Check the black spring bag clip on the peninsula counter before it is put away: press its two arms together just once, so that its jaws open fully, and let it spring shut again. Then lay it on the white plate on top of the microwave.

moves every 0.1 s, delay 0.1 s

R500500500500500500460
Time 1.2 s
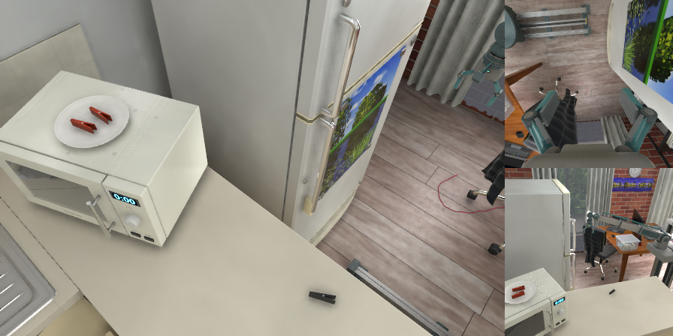C553 R679710477495600500428496570096e693659456

R497501495500501501460
R491504487499502502460
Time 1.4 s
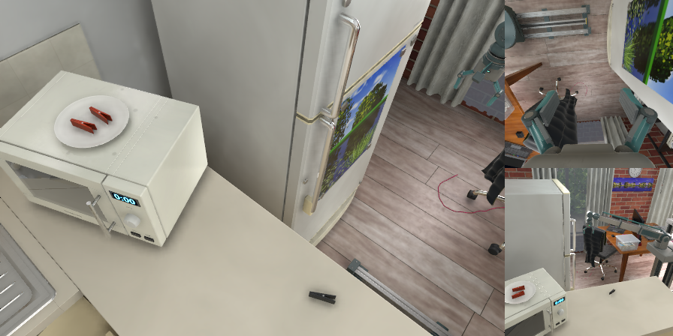C553 R679710477495600500428496570096e693659456

R482507475499504503500
R473511463498506505460
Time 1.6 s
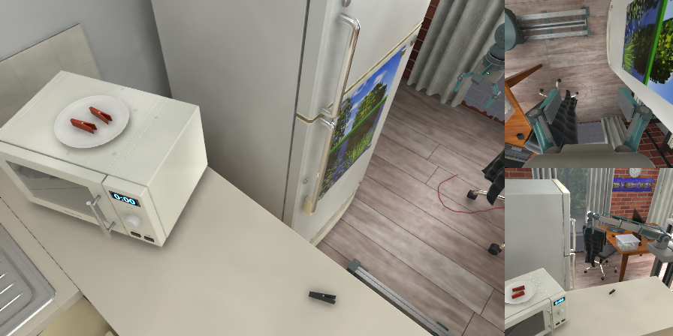C553 R677711475494600499429496571084e693660455

R466514453497508507460
R463516447497509508466
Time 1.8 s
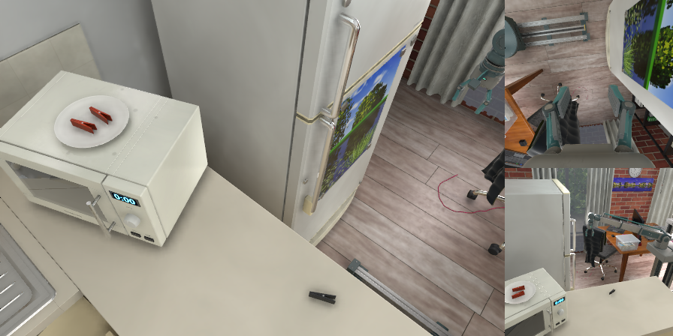C553 R672713469491600499432495573057e691661450

R461516444497510508500
R460516443496510508500
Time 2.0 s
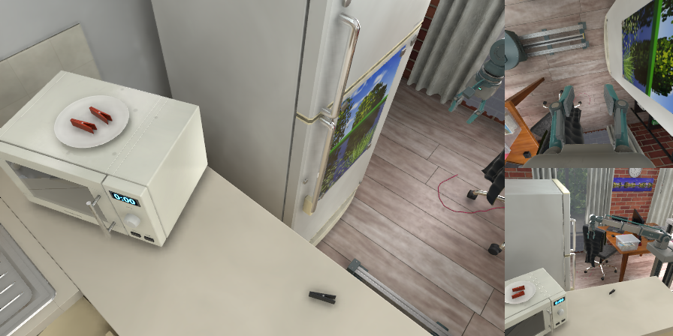C553 R666716460486599498436493577045e688664443

R459516443496510509500
R460517443496509509500
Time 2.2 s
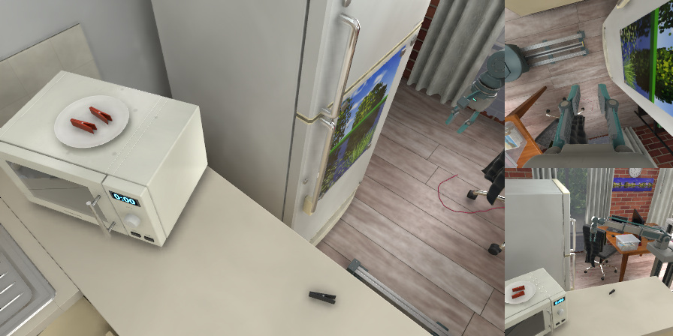C553 R660718451482598497441492581030e685667435

R460517443497509509500
R460517443497509508500
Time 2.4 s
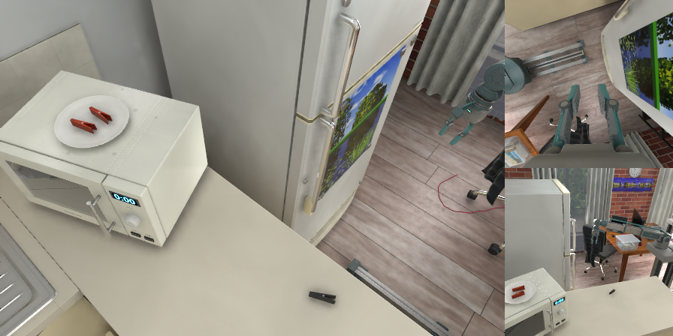C553 R653721441477597496446491584030e682670427

R460516443496510508500
R460516444496510508500
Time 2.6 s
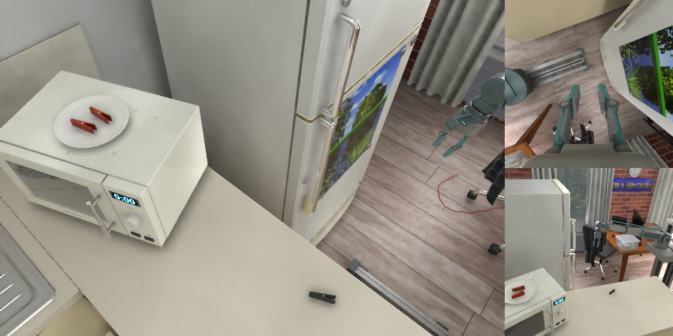C553 R646724432472596496451490586030e679673418

R460516443496510509500
R460517444497510509500
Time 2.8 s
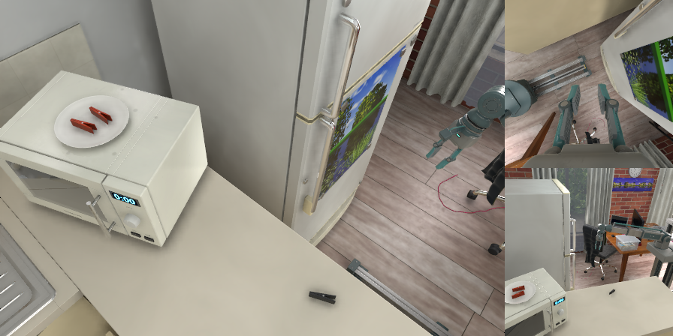C553 R640726423468595495457490589030e676676410

R460516443497510509500
R460516443497509509500
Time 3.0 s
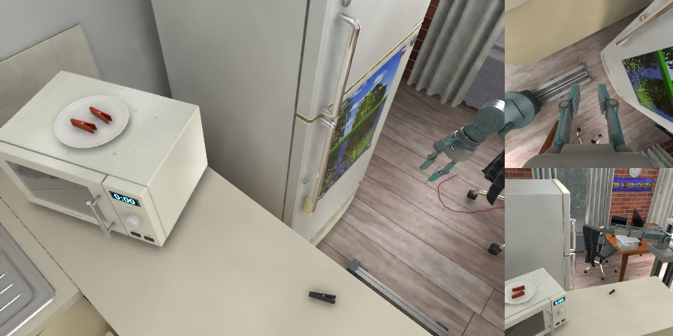C553 R633729414463593496462489592030e673680401

R460516443496509509500
R460517444496509508500
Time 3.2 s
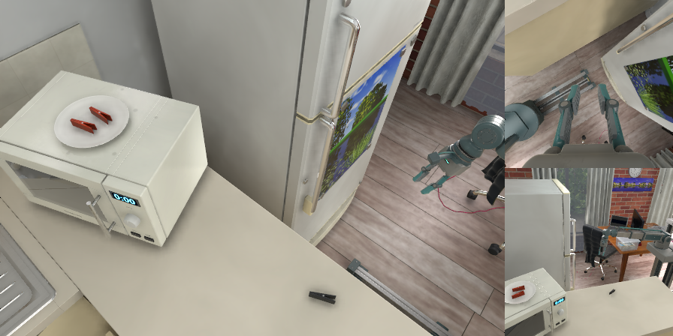C553 R627732405458591496468489594030e670683392

R460516444496510508500
R460516444497510508500
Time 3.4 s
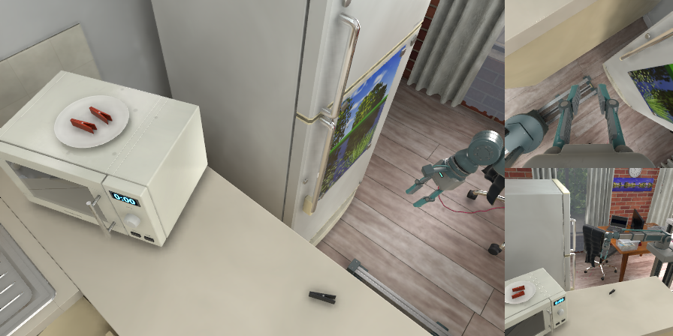C553 R620734395454589497473490596030e666686384

R460516443497510509500
R460516443497509509500
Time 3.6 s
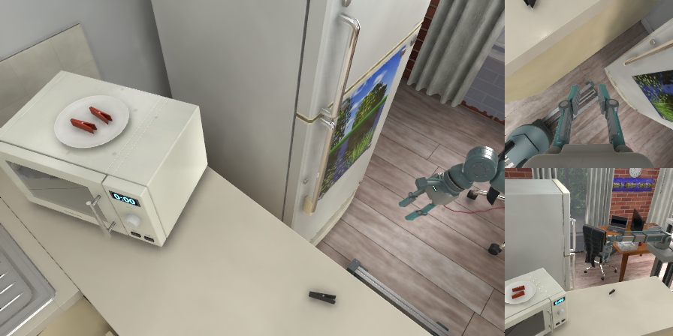C553 R613737386450587498479490597030e663690375

R460516443496509509500
R460517443496509509500
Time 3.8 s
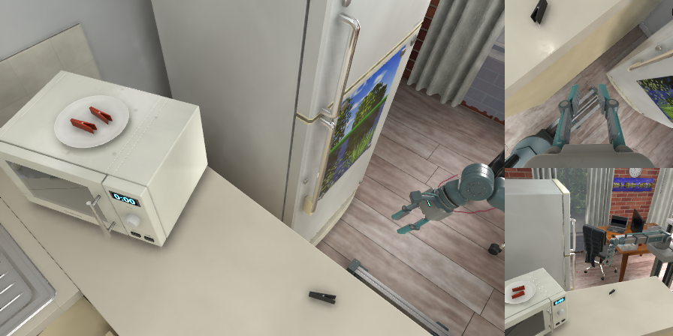C553 R607740377446584500485491598030e660693366

R460516444496510509500
R460516444497510508500
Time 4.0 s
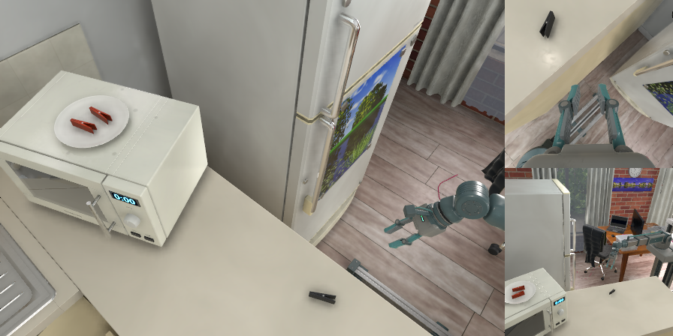C553 R600743368442581501491493599030e656697358

R460516444497510508500
R460516443497509508500
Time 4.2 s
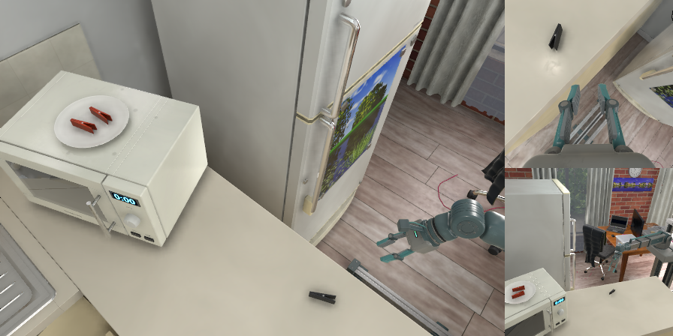C553 R593745359438579503497494600030e652701349

R461516444497509509500
R463515447497509508500
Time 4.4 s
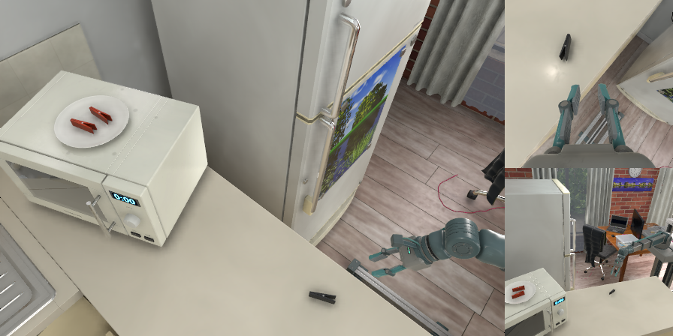C553 R587748349435576505503496600030e648704340

R468513454497508507500
R475510464497506505500
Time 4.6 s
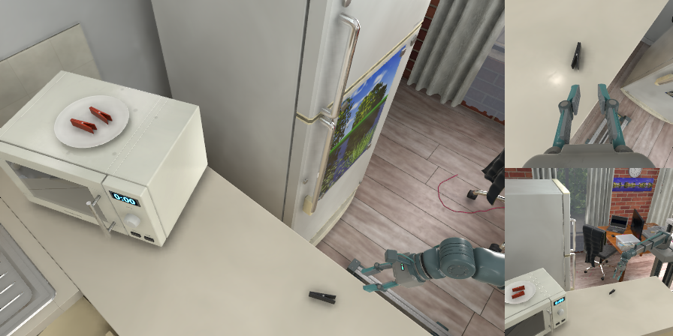C553 R581750341432573507508497600030e644708331

R484506477498503504500
R492503488
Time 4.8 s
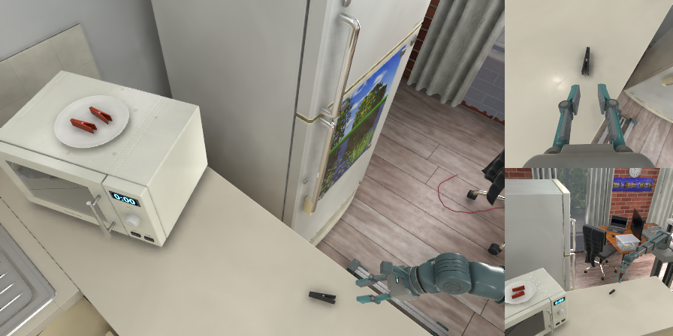C553 R577752335430571509512499599030e641711325

hold
hold
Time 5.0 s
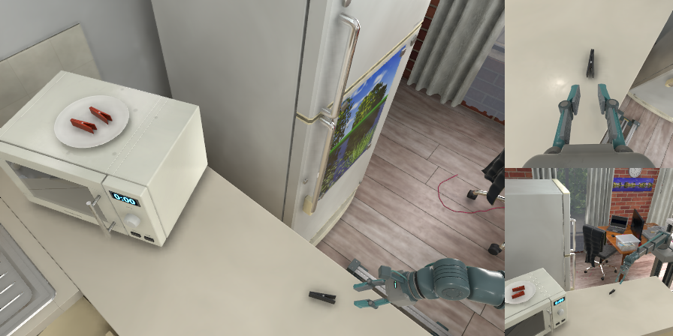C553 R575752333429570509512500599030e640712322

hold
R499501500
R493505502500501500500
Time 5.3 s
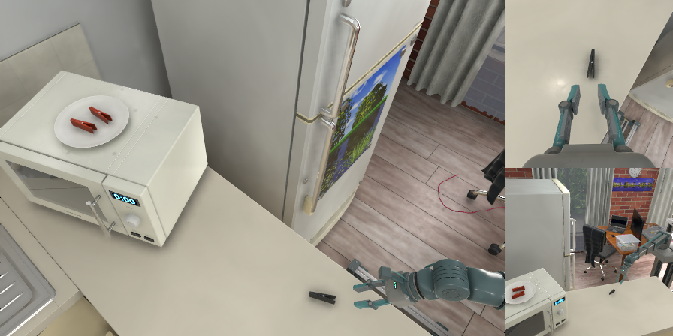C553 R575753333429570509512500599030e640712322

R485511504
R475519506
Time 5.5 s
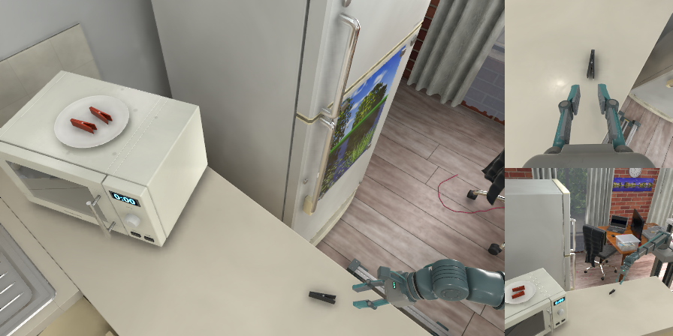C553 R574753333429570509512500599030e639712322

R469525507500501500500
R472525506
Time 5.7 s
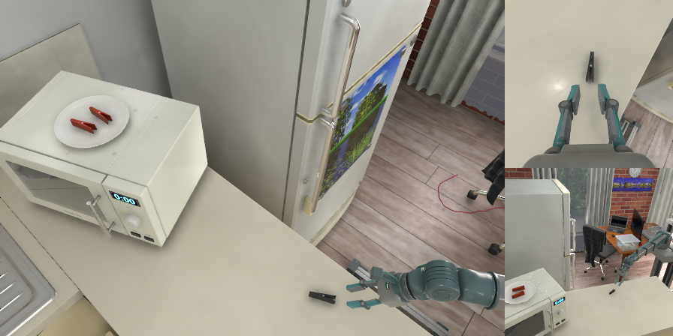C553 R570757334429570509513500599030e636715323

R478521504
R488514502
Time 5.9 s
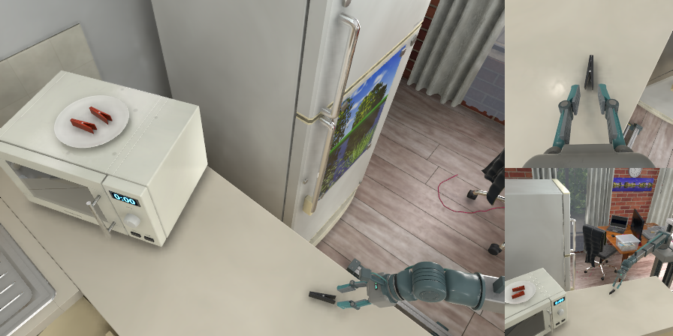C553 R565761336429570510513500599030e631718324

hold
hold
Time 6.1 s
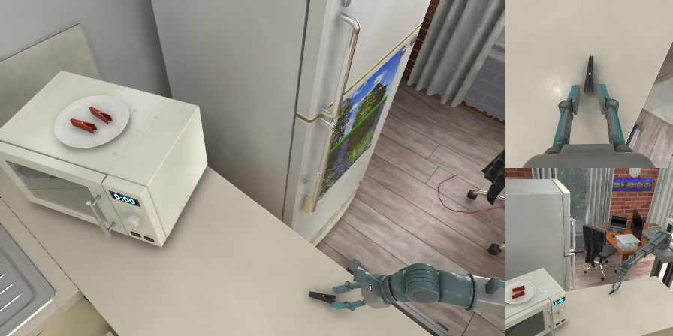C553 R563763336429570510513500599030e628721324

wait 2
R499502500
R499503501500500500470
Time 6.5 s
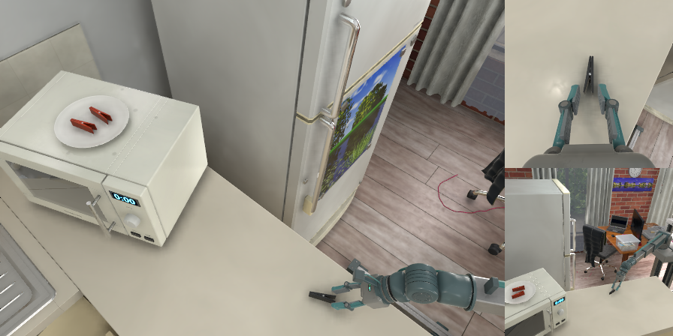C553 R563763336429570510513500599030e628721324

R499503501
hold
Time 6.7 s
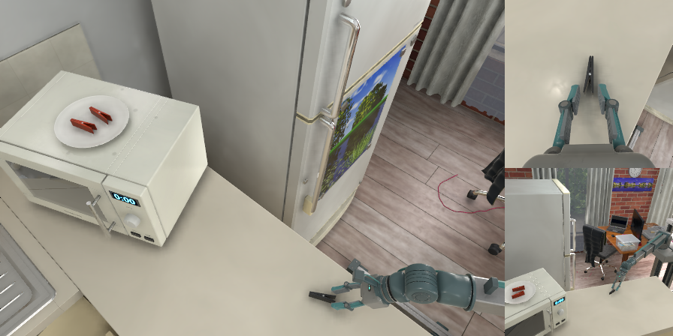C553 R563764336429570510513500599030e627722324

R500501500
hold
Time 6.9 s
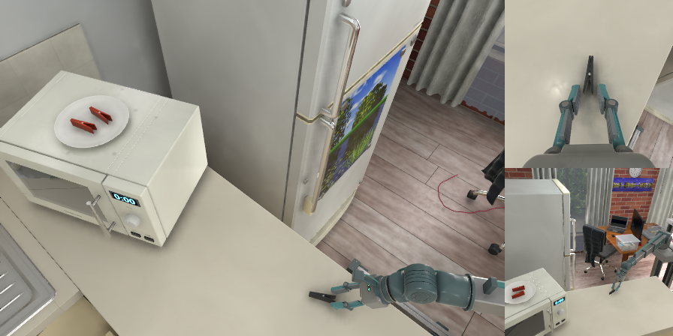C553 R563764336429570510513500599025e627722325

hold
hold
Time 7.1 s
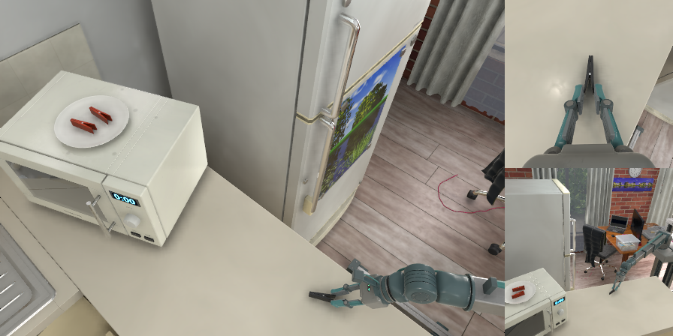C553 R563764336429570510514500599016e627722325

hold
hold
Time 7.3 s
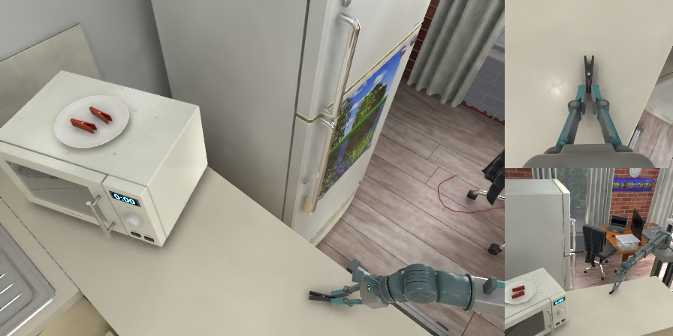C553 R563764336429570510514500599007e627722325

hold
R500500500500500500520
hold
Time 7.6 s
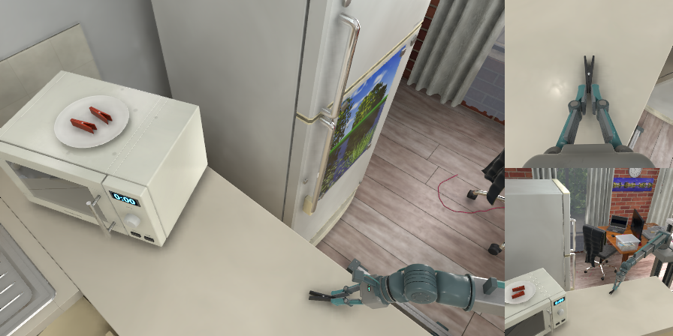C553 R563764336429570510514500599007e627722325

hold
hold
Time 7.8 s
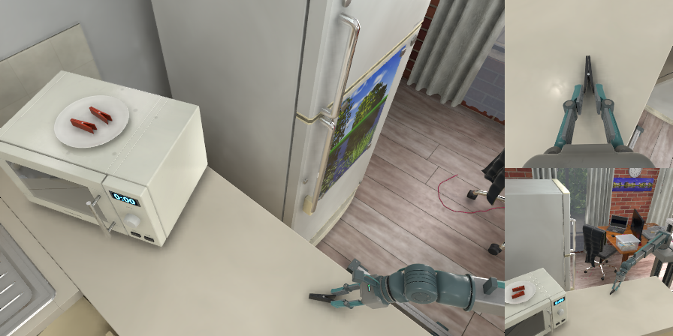C553 R563764336429570510514500599023e627722325

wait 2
R496500501
R489499502
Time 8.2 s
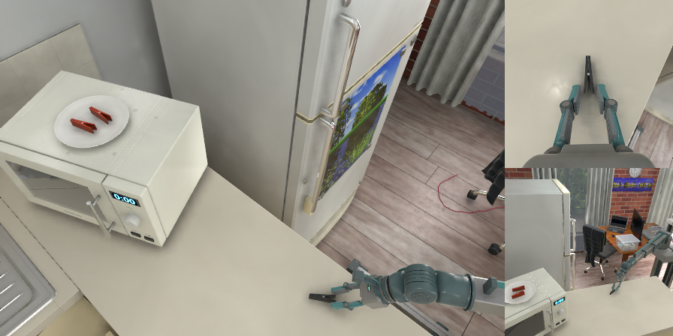C553 R563764336429570510514500599027e627722325

R480498503500499500500
R473498504
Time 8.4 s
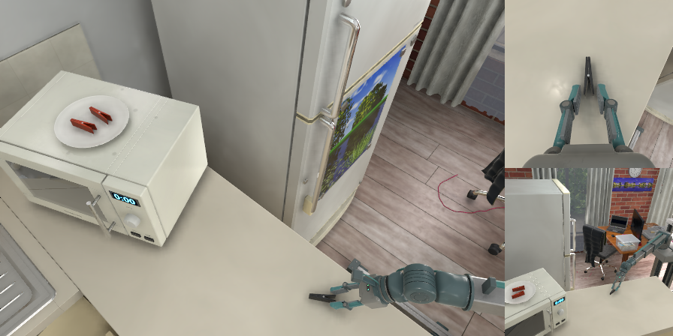C553 R562764336429570510514500599027e626722325

R471498504
R473498504
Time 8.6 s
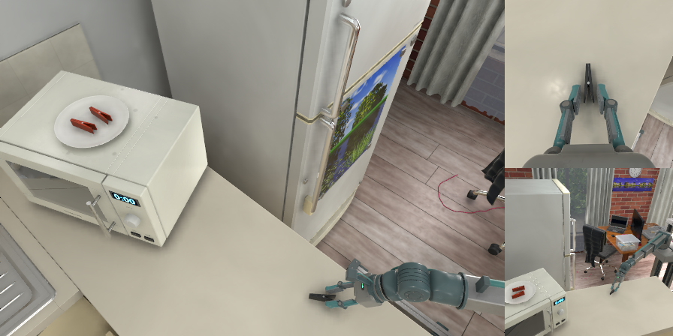C553 R558764337429570509513500599027e622722326

R480498502
R488498501
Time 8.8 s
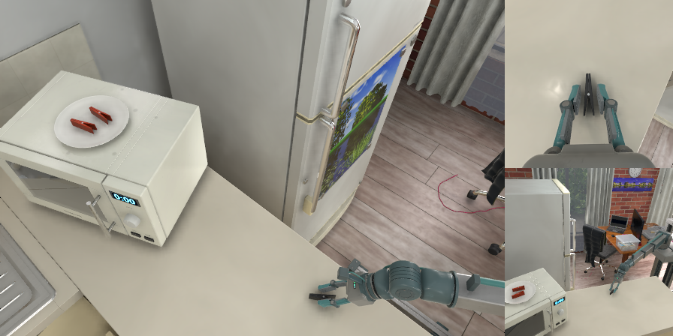C553 R553764338429570509513500599027e618722327

hold
hold
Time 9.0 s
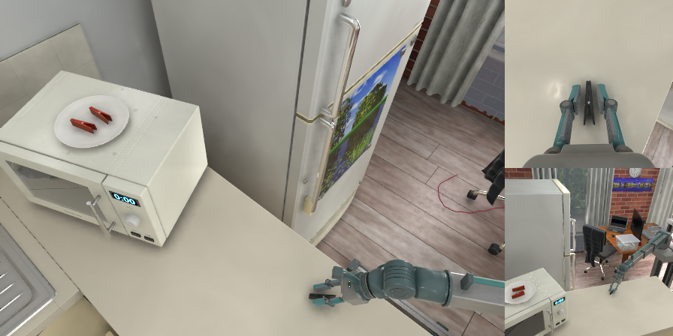C553 R550763338429570509513500599027e615721327

R500500500
hold
R500500500500500499481
hold
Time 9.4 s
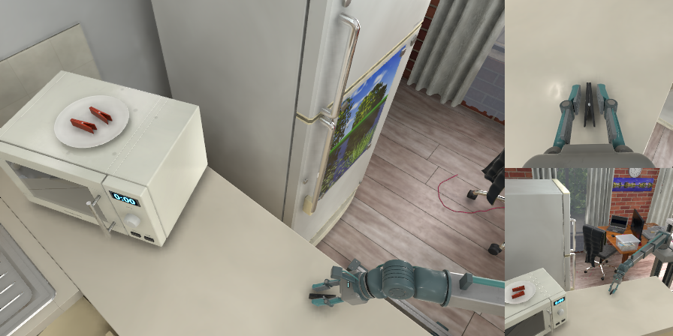C553 R550763338429570509513500599027e615721327

hold
hold
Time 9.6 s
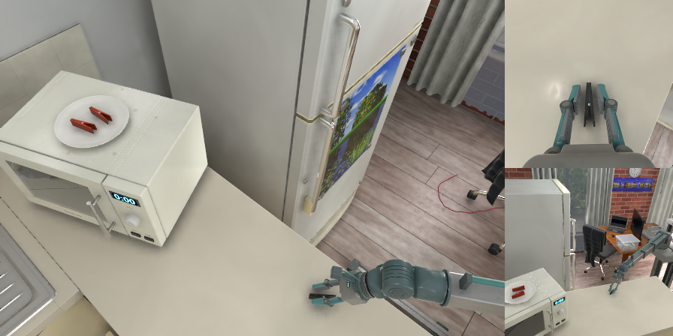C553 R550763338429570509513500599027e614721327

hold
hold
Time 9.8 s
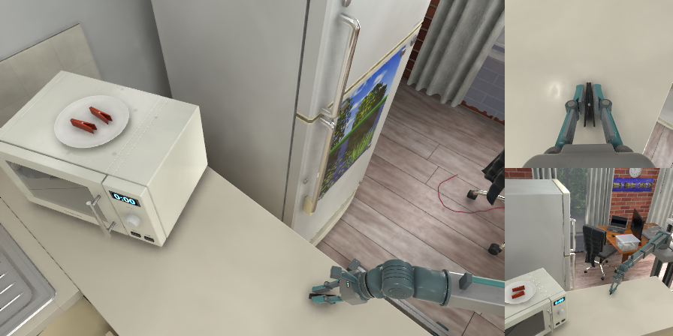C553 R550763338430570509513500599011e614721327

R500499500
R500490500500500500497
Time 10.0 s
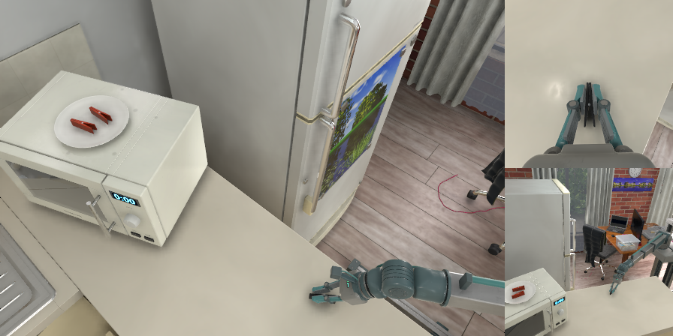C553 R550763338430570509513500599011e614721327

R499478500
R497460498500498501500
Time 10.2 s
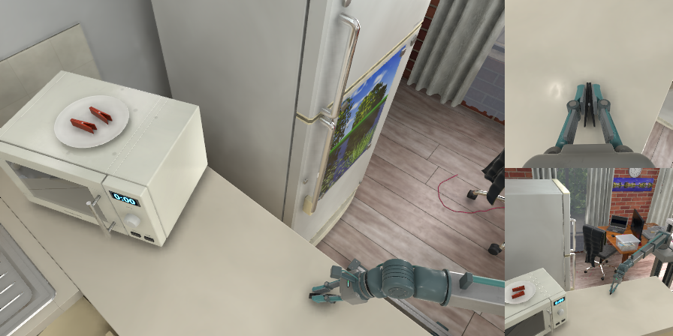C553 R550762338430570509513500599011e614720327

R494446496500497501500
R490436493500497501500
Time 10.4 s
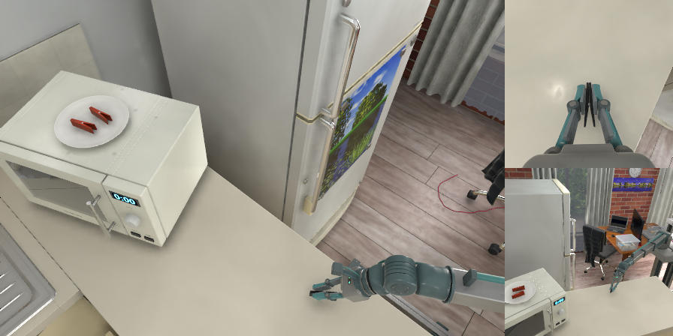C553 R550755338429570508512500599011e614716327

R486432491500496501500
R481431488500496501500
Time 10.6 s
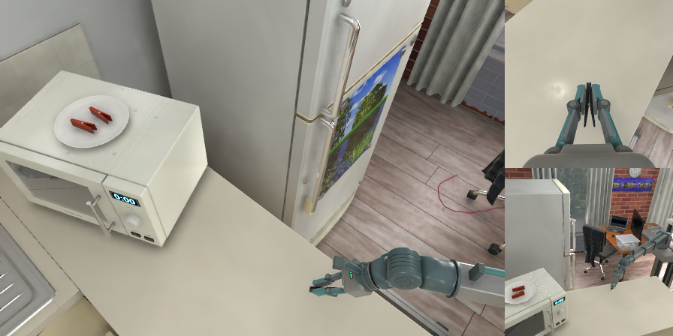C553 R548744337429570507510500600011e613707327

R478431486500496501500
R475432484500496501500
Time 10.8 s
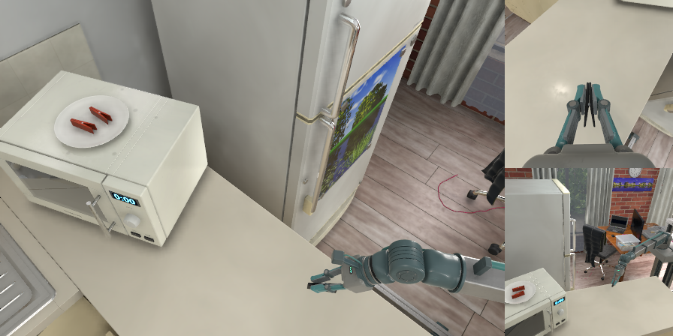C553 R545733335428569505508500600011e611698326

R472434482500496501500
R470436480500496501500
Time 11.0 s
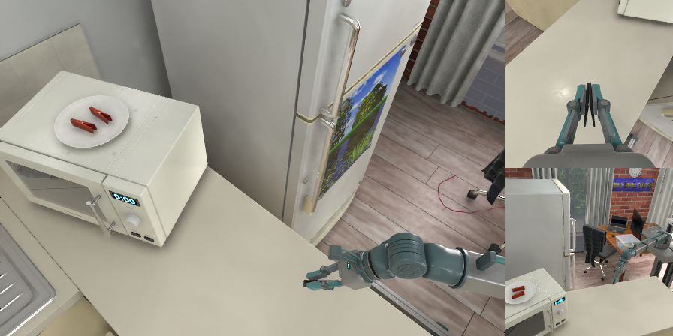C553 R541722332428569504505500600011e607688325

R468437478500496501500
R466438477500496501500
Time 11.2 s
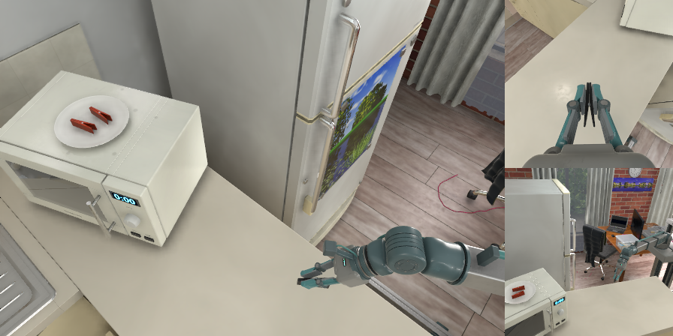C553 R536711329428569502503500600011e602679323

R464439477500496501500
R463441476499496501500
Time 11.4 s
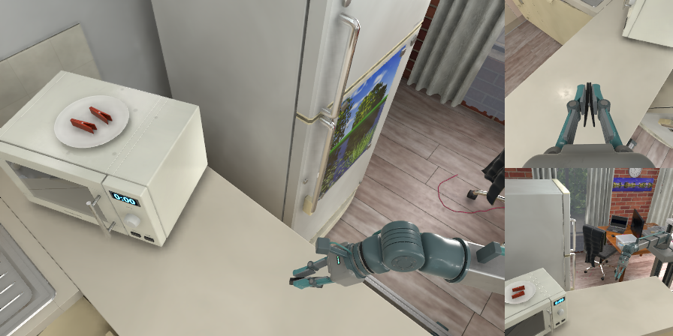C553 R530701325427569501501500600011e597669321

R462442474499496501500
R462445474500496501500
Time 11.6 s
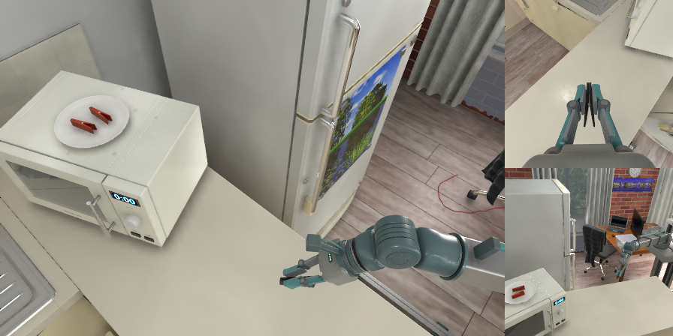C553 R524692321427568499499500600011e591661318

R463449476500496501500
R469459480500497501500
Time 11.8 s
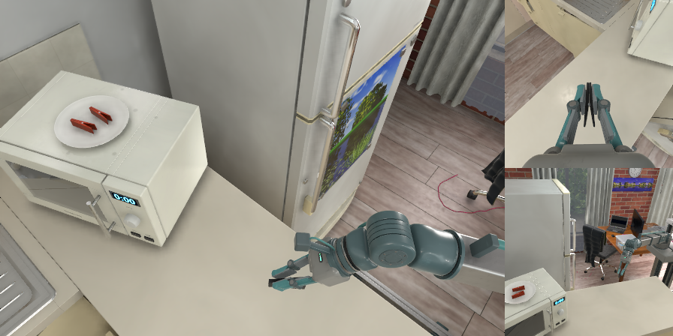C553 R518683317427568497496500600011e585652316

R477469484
R486482490500499501500
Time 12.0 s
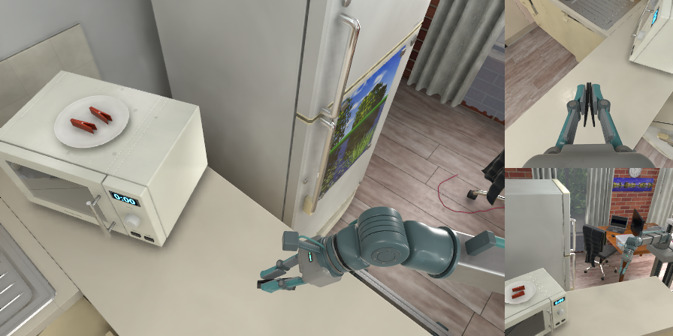C553 R513676314427568496495500600011e579646313

hold
R498497499
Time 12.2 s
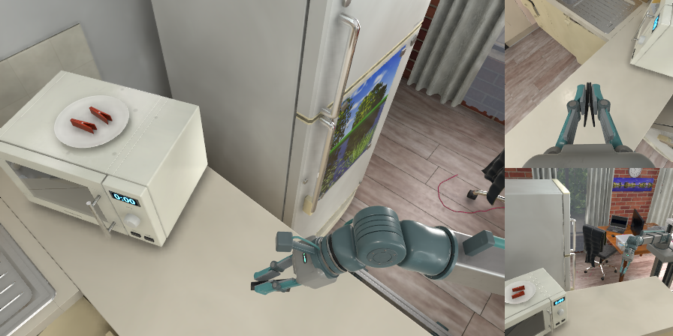C553 R510673312426568496494500600011e576642312

hold
hold
B502500500
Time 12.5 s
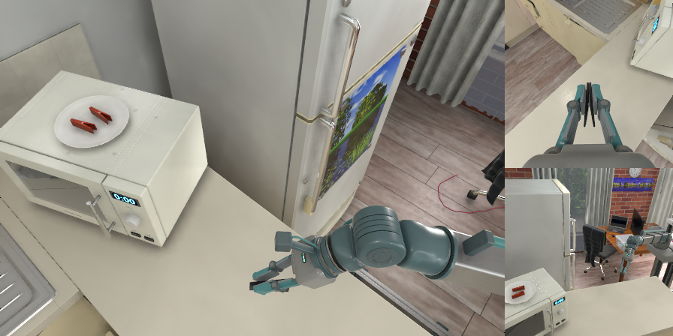C553 R510673312426567496494500600011e576642311

B507500500
B514500500
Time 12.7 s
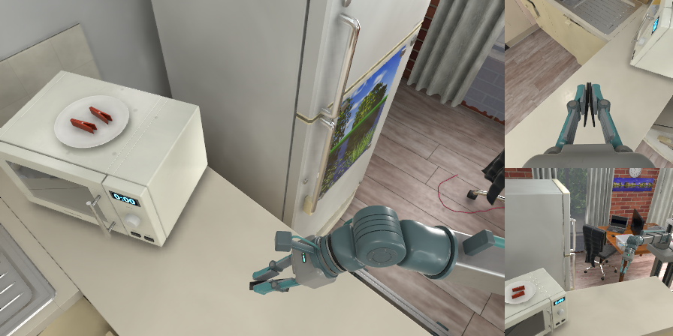C553 R510672312426567496494500600011e576642311

B522500500
B530500500
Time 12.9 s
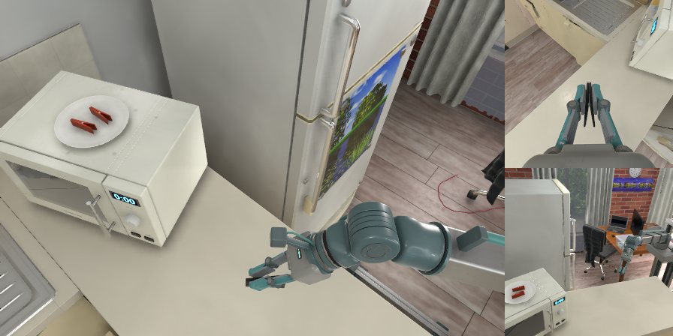C553 R507672314426567496494500600011e574642313

B537500500
B543500500
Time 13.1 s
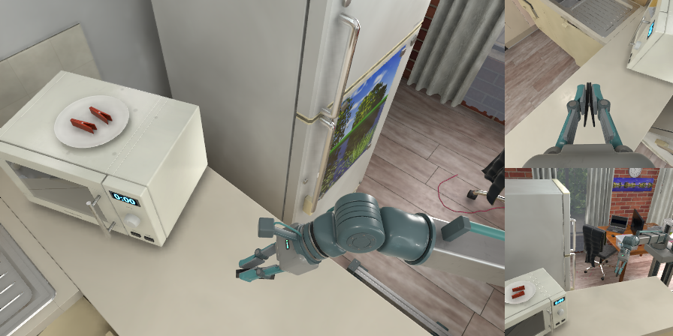C553 R502672319426567496494500600011e569642317

B549500500
B554500500
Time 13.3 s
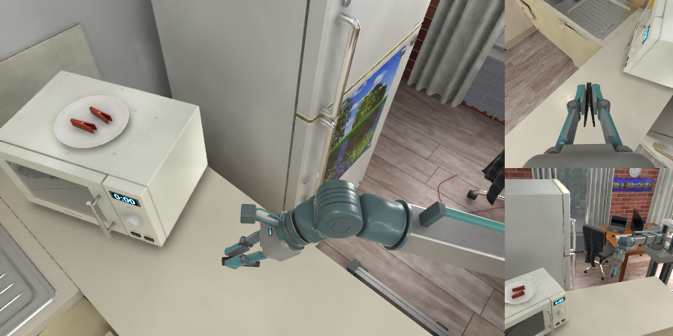C553 R495673326426567496494500600011e563642323

B559500500
B563500501
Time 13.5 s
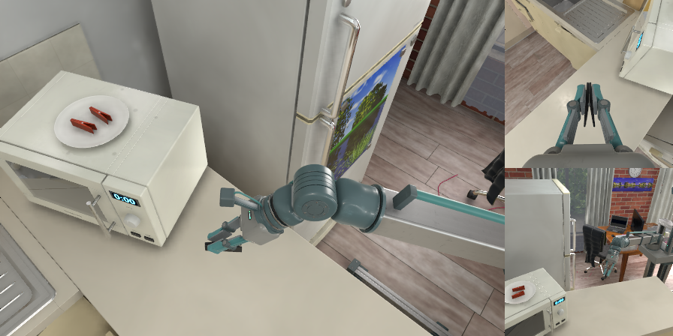C553 R486673334426567496494500600011e554642331

B566500501
B569500500
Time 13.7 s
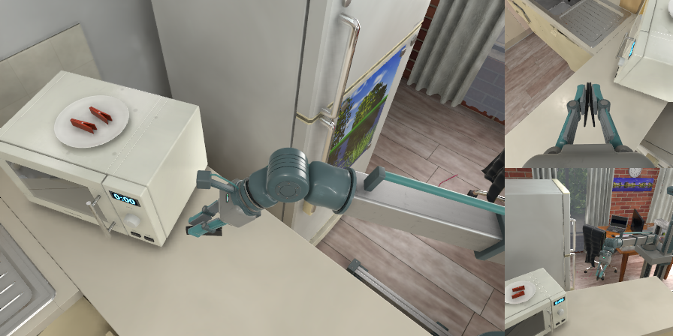C553 R476673343426567495494500600011e544642340

B571500500
B572500500
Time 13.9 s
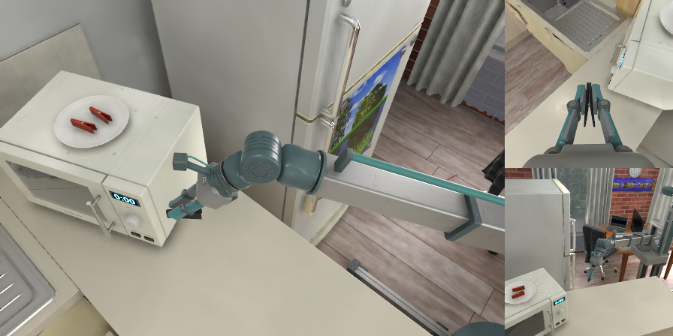C553 R464673353426567496494500600011e533642350

B572500500
B571500500
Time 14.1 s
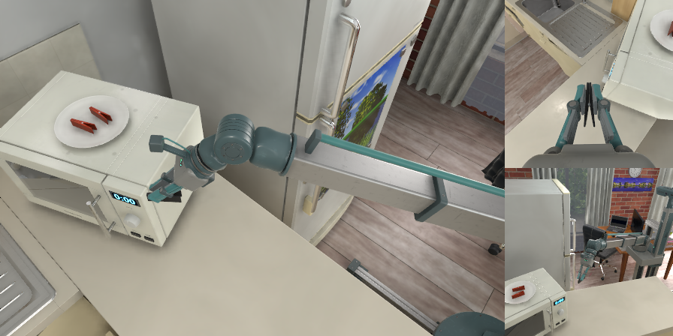C553 R453673364426567495494500600011e521642361

B570500500
B568500500
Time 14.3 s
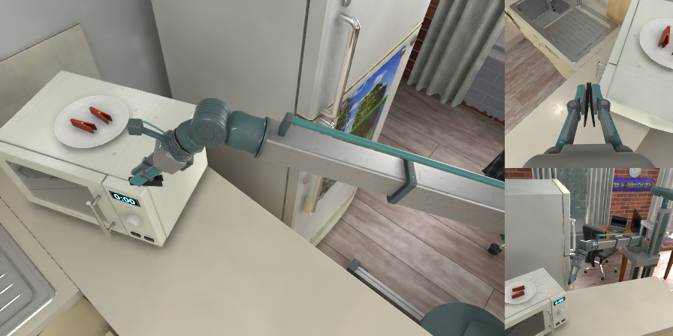C553 R441673374426567495494500600011e510642371

B565500500
B560501501
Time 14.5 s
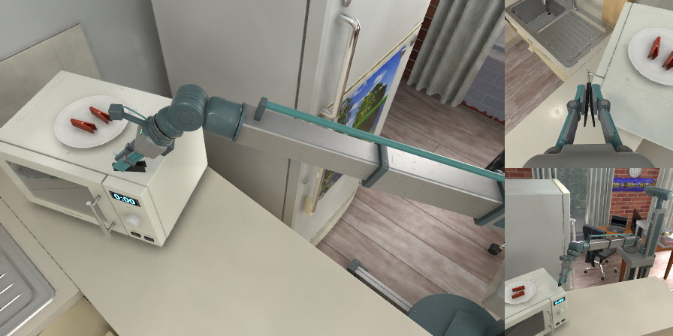C553 R430673384426567495494500600011e499642381

B556501501
B551499500
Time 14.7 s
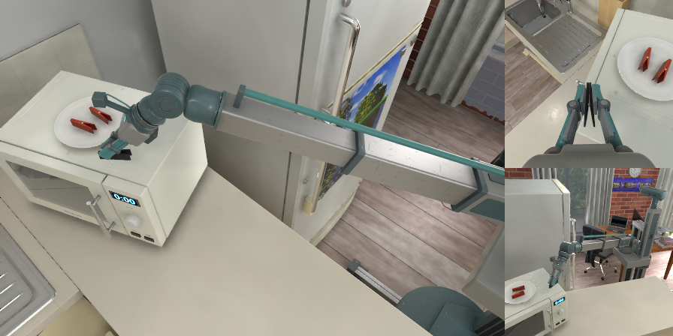C553 R420673392426567495494500600011e488642390

B546499500
B540501500
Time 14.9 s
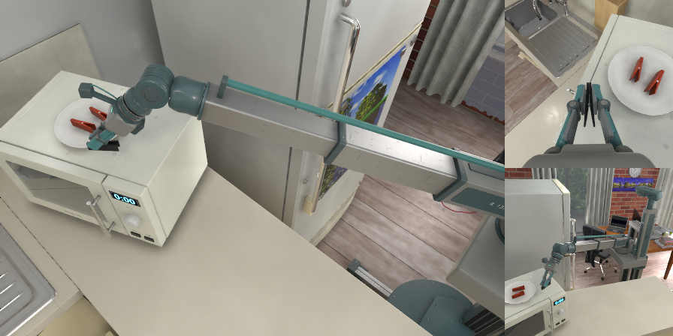C553 R412673400426567495494500600011e480642397

B533501500
B525499500
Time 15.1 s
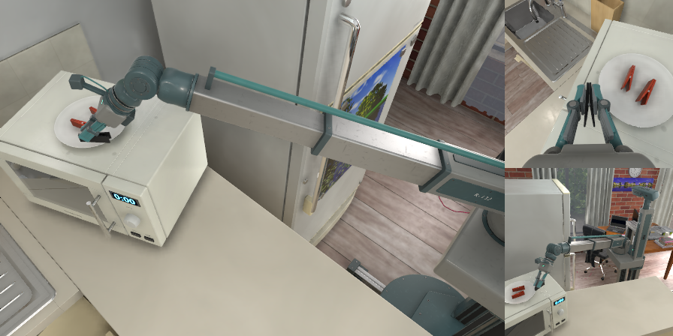C553 R406673405426567495494500600011e473642403

B518499500
B511501500
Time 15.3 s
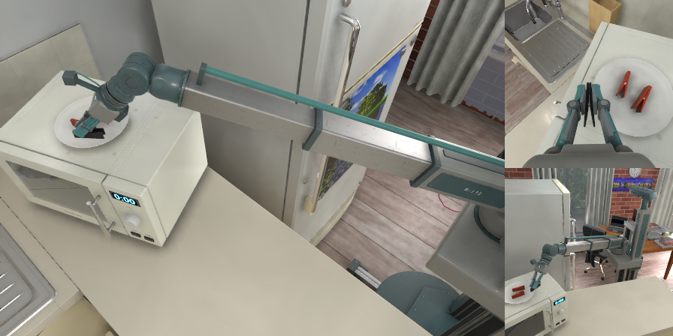C553 R403673408426567495494500600011e469642407

hold
hold
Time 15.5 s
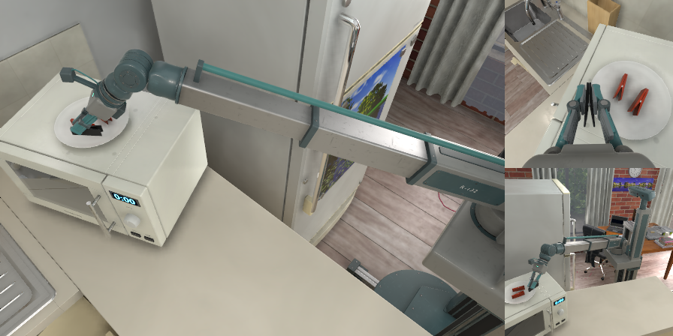C553 R401673409426567495494500600011e467642409

hold
hold
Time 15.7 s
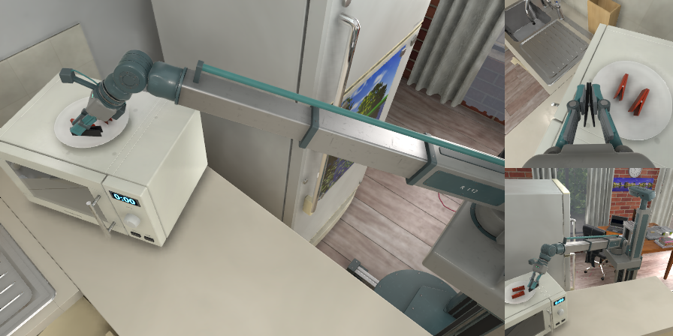C553 R402672409426567495494500600011e467642409

hold
hold
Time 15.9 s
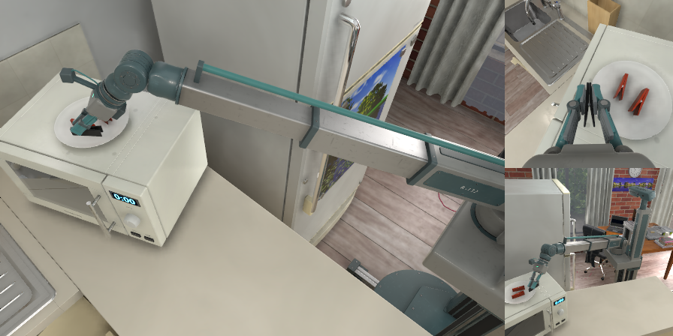C553 R401673409426567495494500600011e467642409

hold
hold
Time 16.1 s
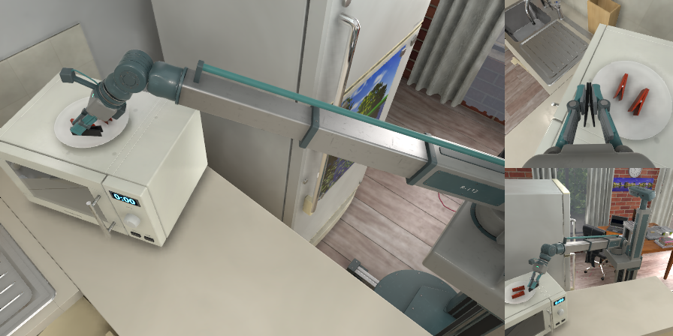C553 R401673409426567495494500600011e467642409

R495501505
R489501512500501500500
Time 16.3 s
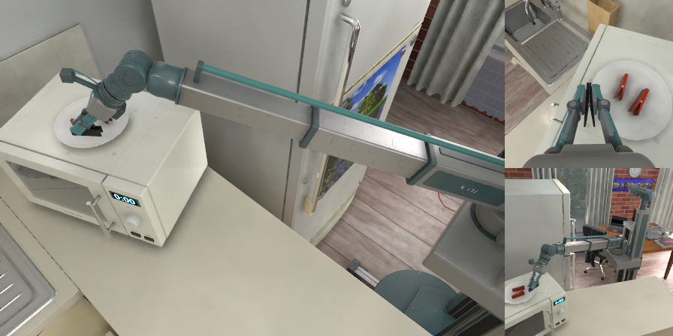C553 R401673409426567495494500600011e467642409

R481506522500502500500
R475513527
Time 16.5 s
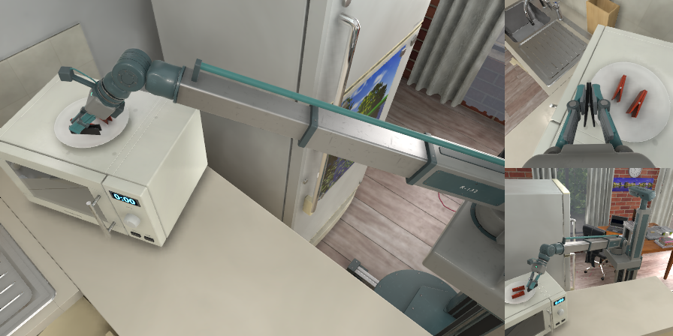C553 R399673411426567496494500600011e466642410

R477524525500502500500
R483534518500502501500
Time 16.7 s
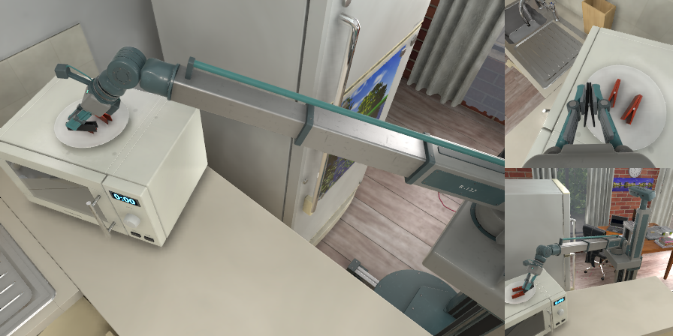C553 R395675416426567497495500600011e462643413

R490536510
R496531505
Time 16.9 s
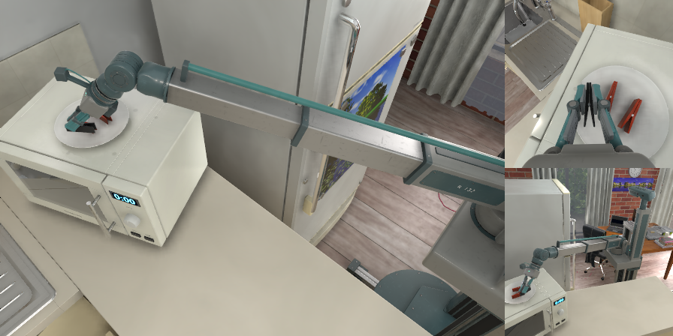C553 R392681419426567497496500600011e459647416

R499523502
R500516501
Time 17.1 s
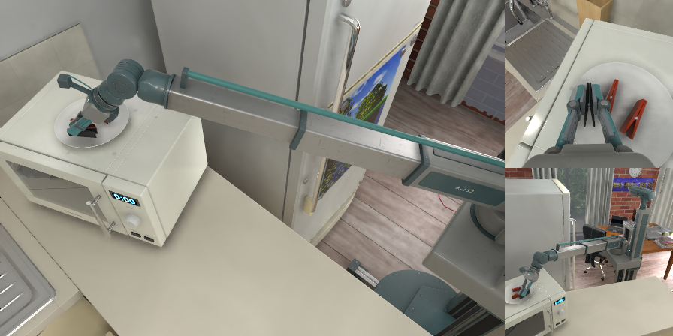C553 R392686419426567498497500600011e458653417

R500509500
hold
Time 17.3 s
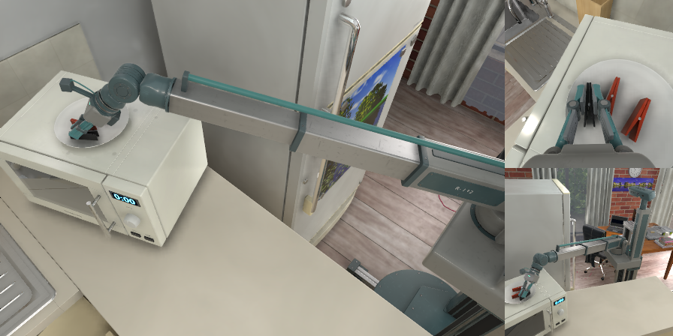C553 R392688419425566498497500600011e458655417

R501504500500500499500
hold
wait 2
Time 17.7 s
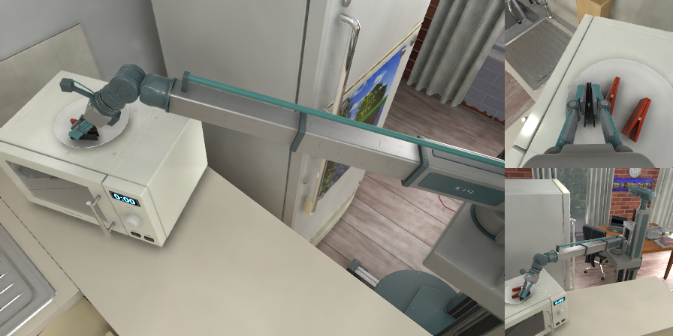C553 R392688420425566498497500600011e458656417

R499501500500500500500
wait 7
R500501500500500500507
hold
hold
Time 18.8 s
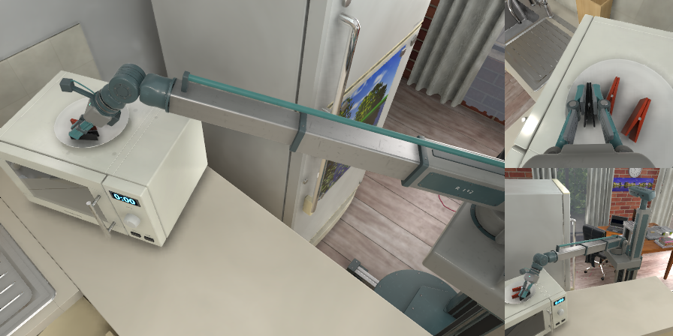C553 R392688420425566498497500600011e458656417

hold
R500499500
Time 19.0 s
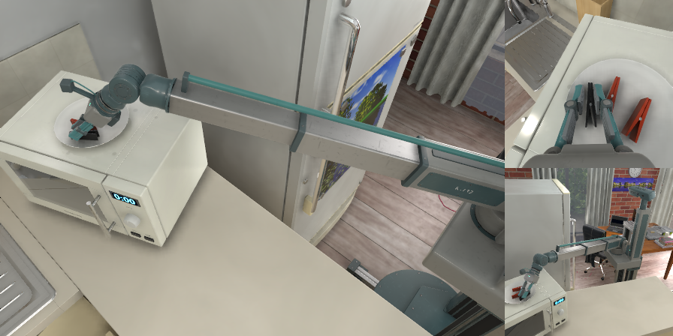C553 R392688420425566498497500600018e458656417

R500499500
R500498500
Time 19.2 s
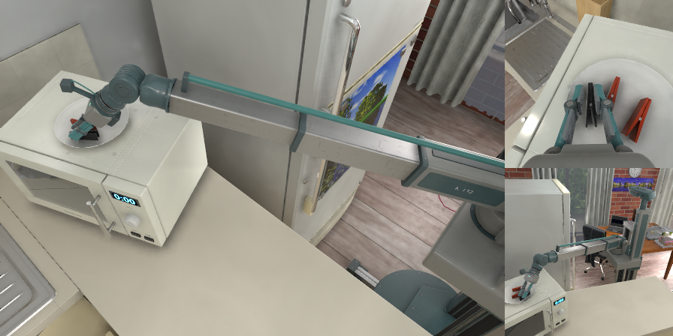C553 R392688420425566498497500600018e458656417

R500491500500500499500
R503482500
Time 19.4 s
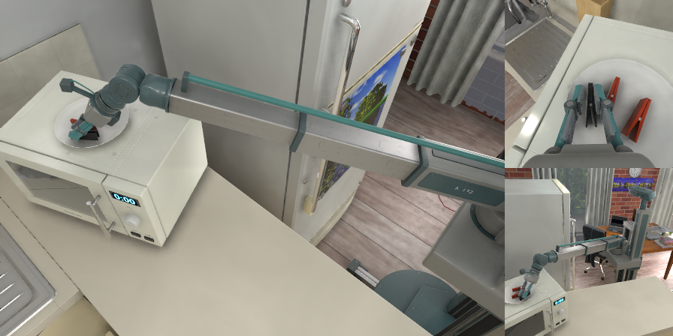C553 R392688420425566498497500600018e458656417

R510467500
R521457500
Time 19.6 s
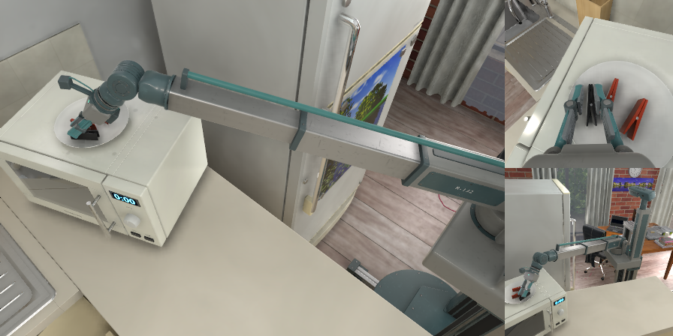C553 R392685420426567498497500600018e458654417

R534457501
R542464502500500500540
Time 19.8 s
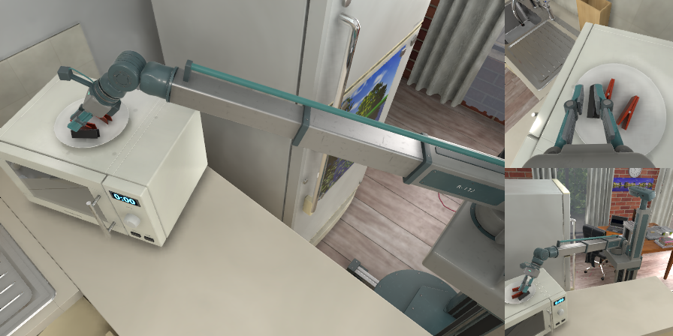C553 R395678420426567498497500600018e460648417

R540476502500500500540
R532485501500500500540
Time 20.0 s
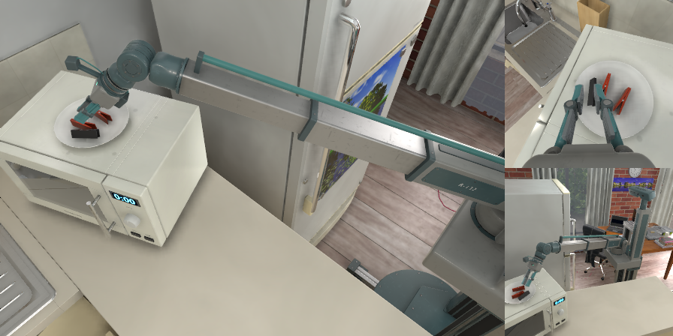C553 R403672420426567498497500600018e467642417

R519492500500500500540
R509497500500500500536
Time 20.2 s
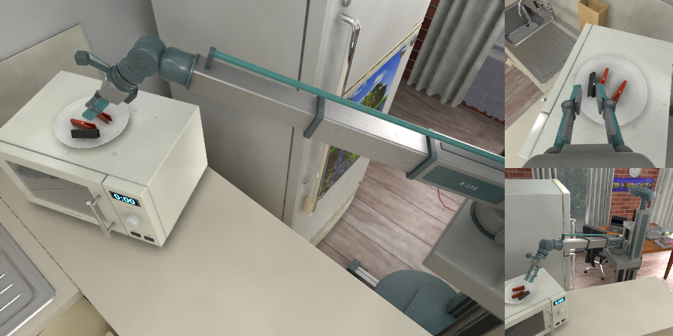C553 R408669420426567498497500600029e473639417

hold
hold
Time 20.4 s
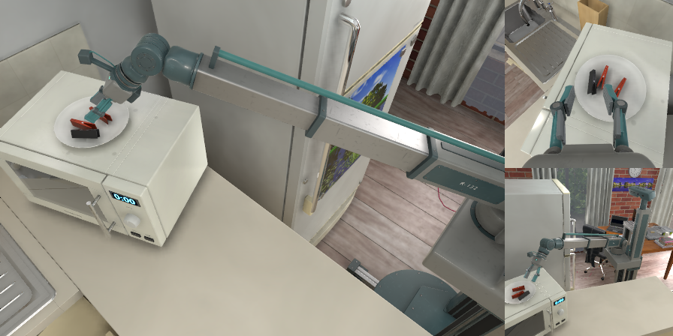C553 R409669420426567498497500600056e475639417

hold
hold
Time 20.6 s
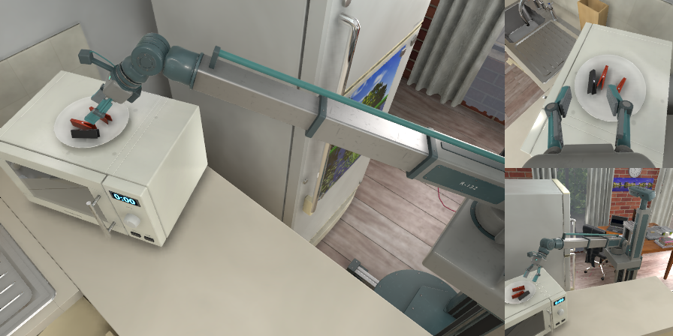C553 R409669420426567498497500600060e475639417

hold
hold
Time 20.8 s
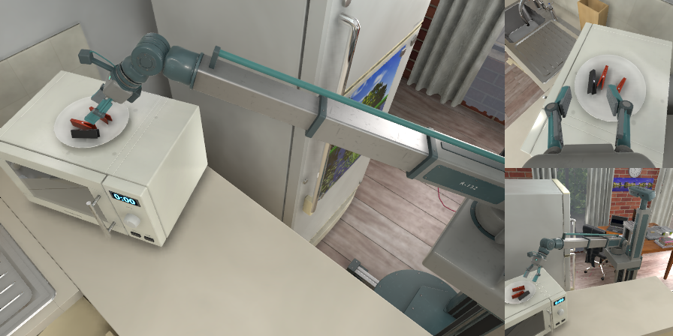C553 R409669420426567498497500600060e475639417

hold
hold
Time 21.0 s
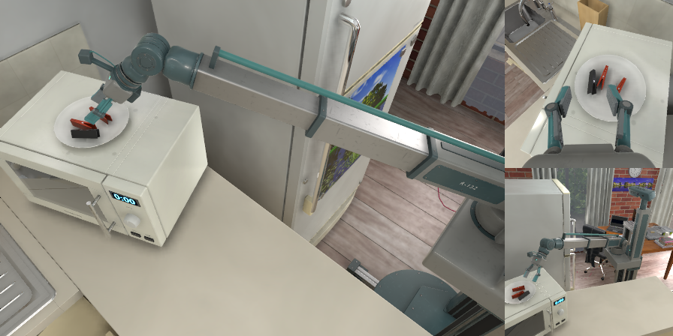C553 R409669420426567498497500600060e475639417

hold
hold
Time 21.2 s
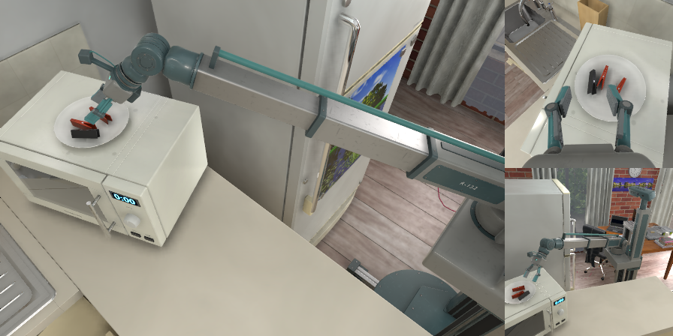C553 R409669420426567498497500600060e475639417

done
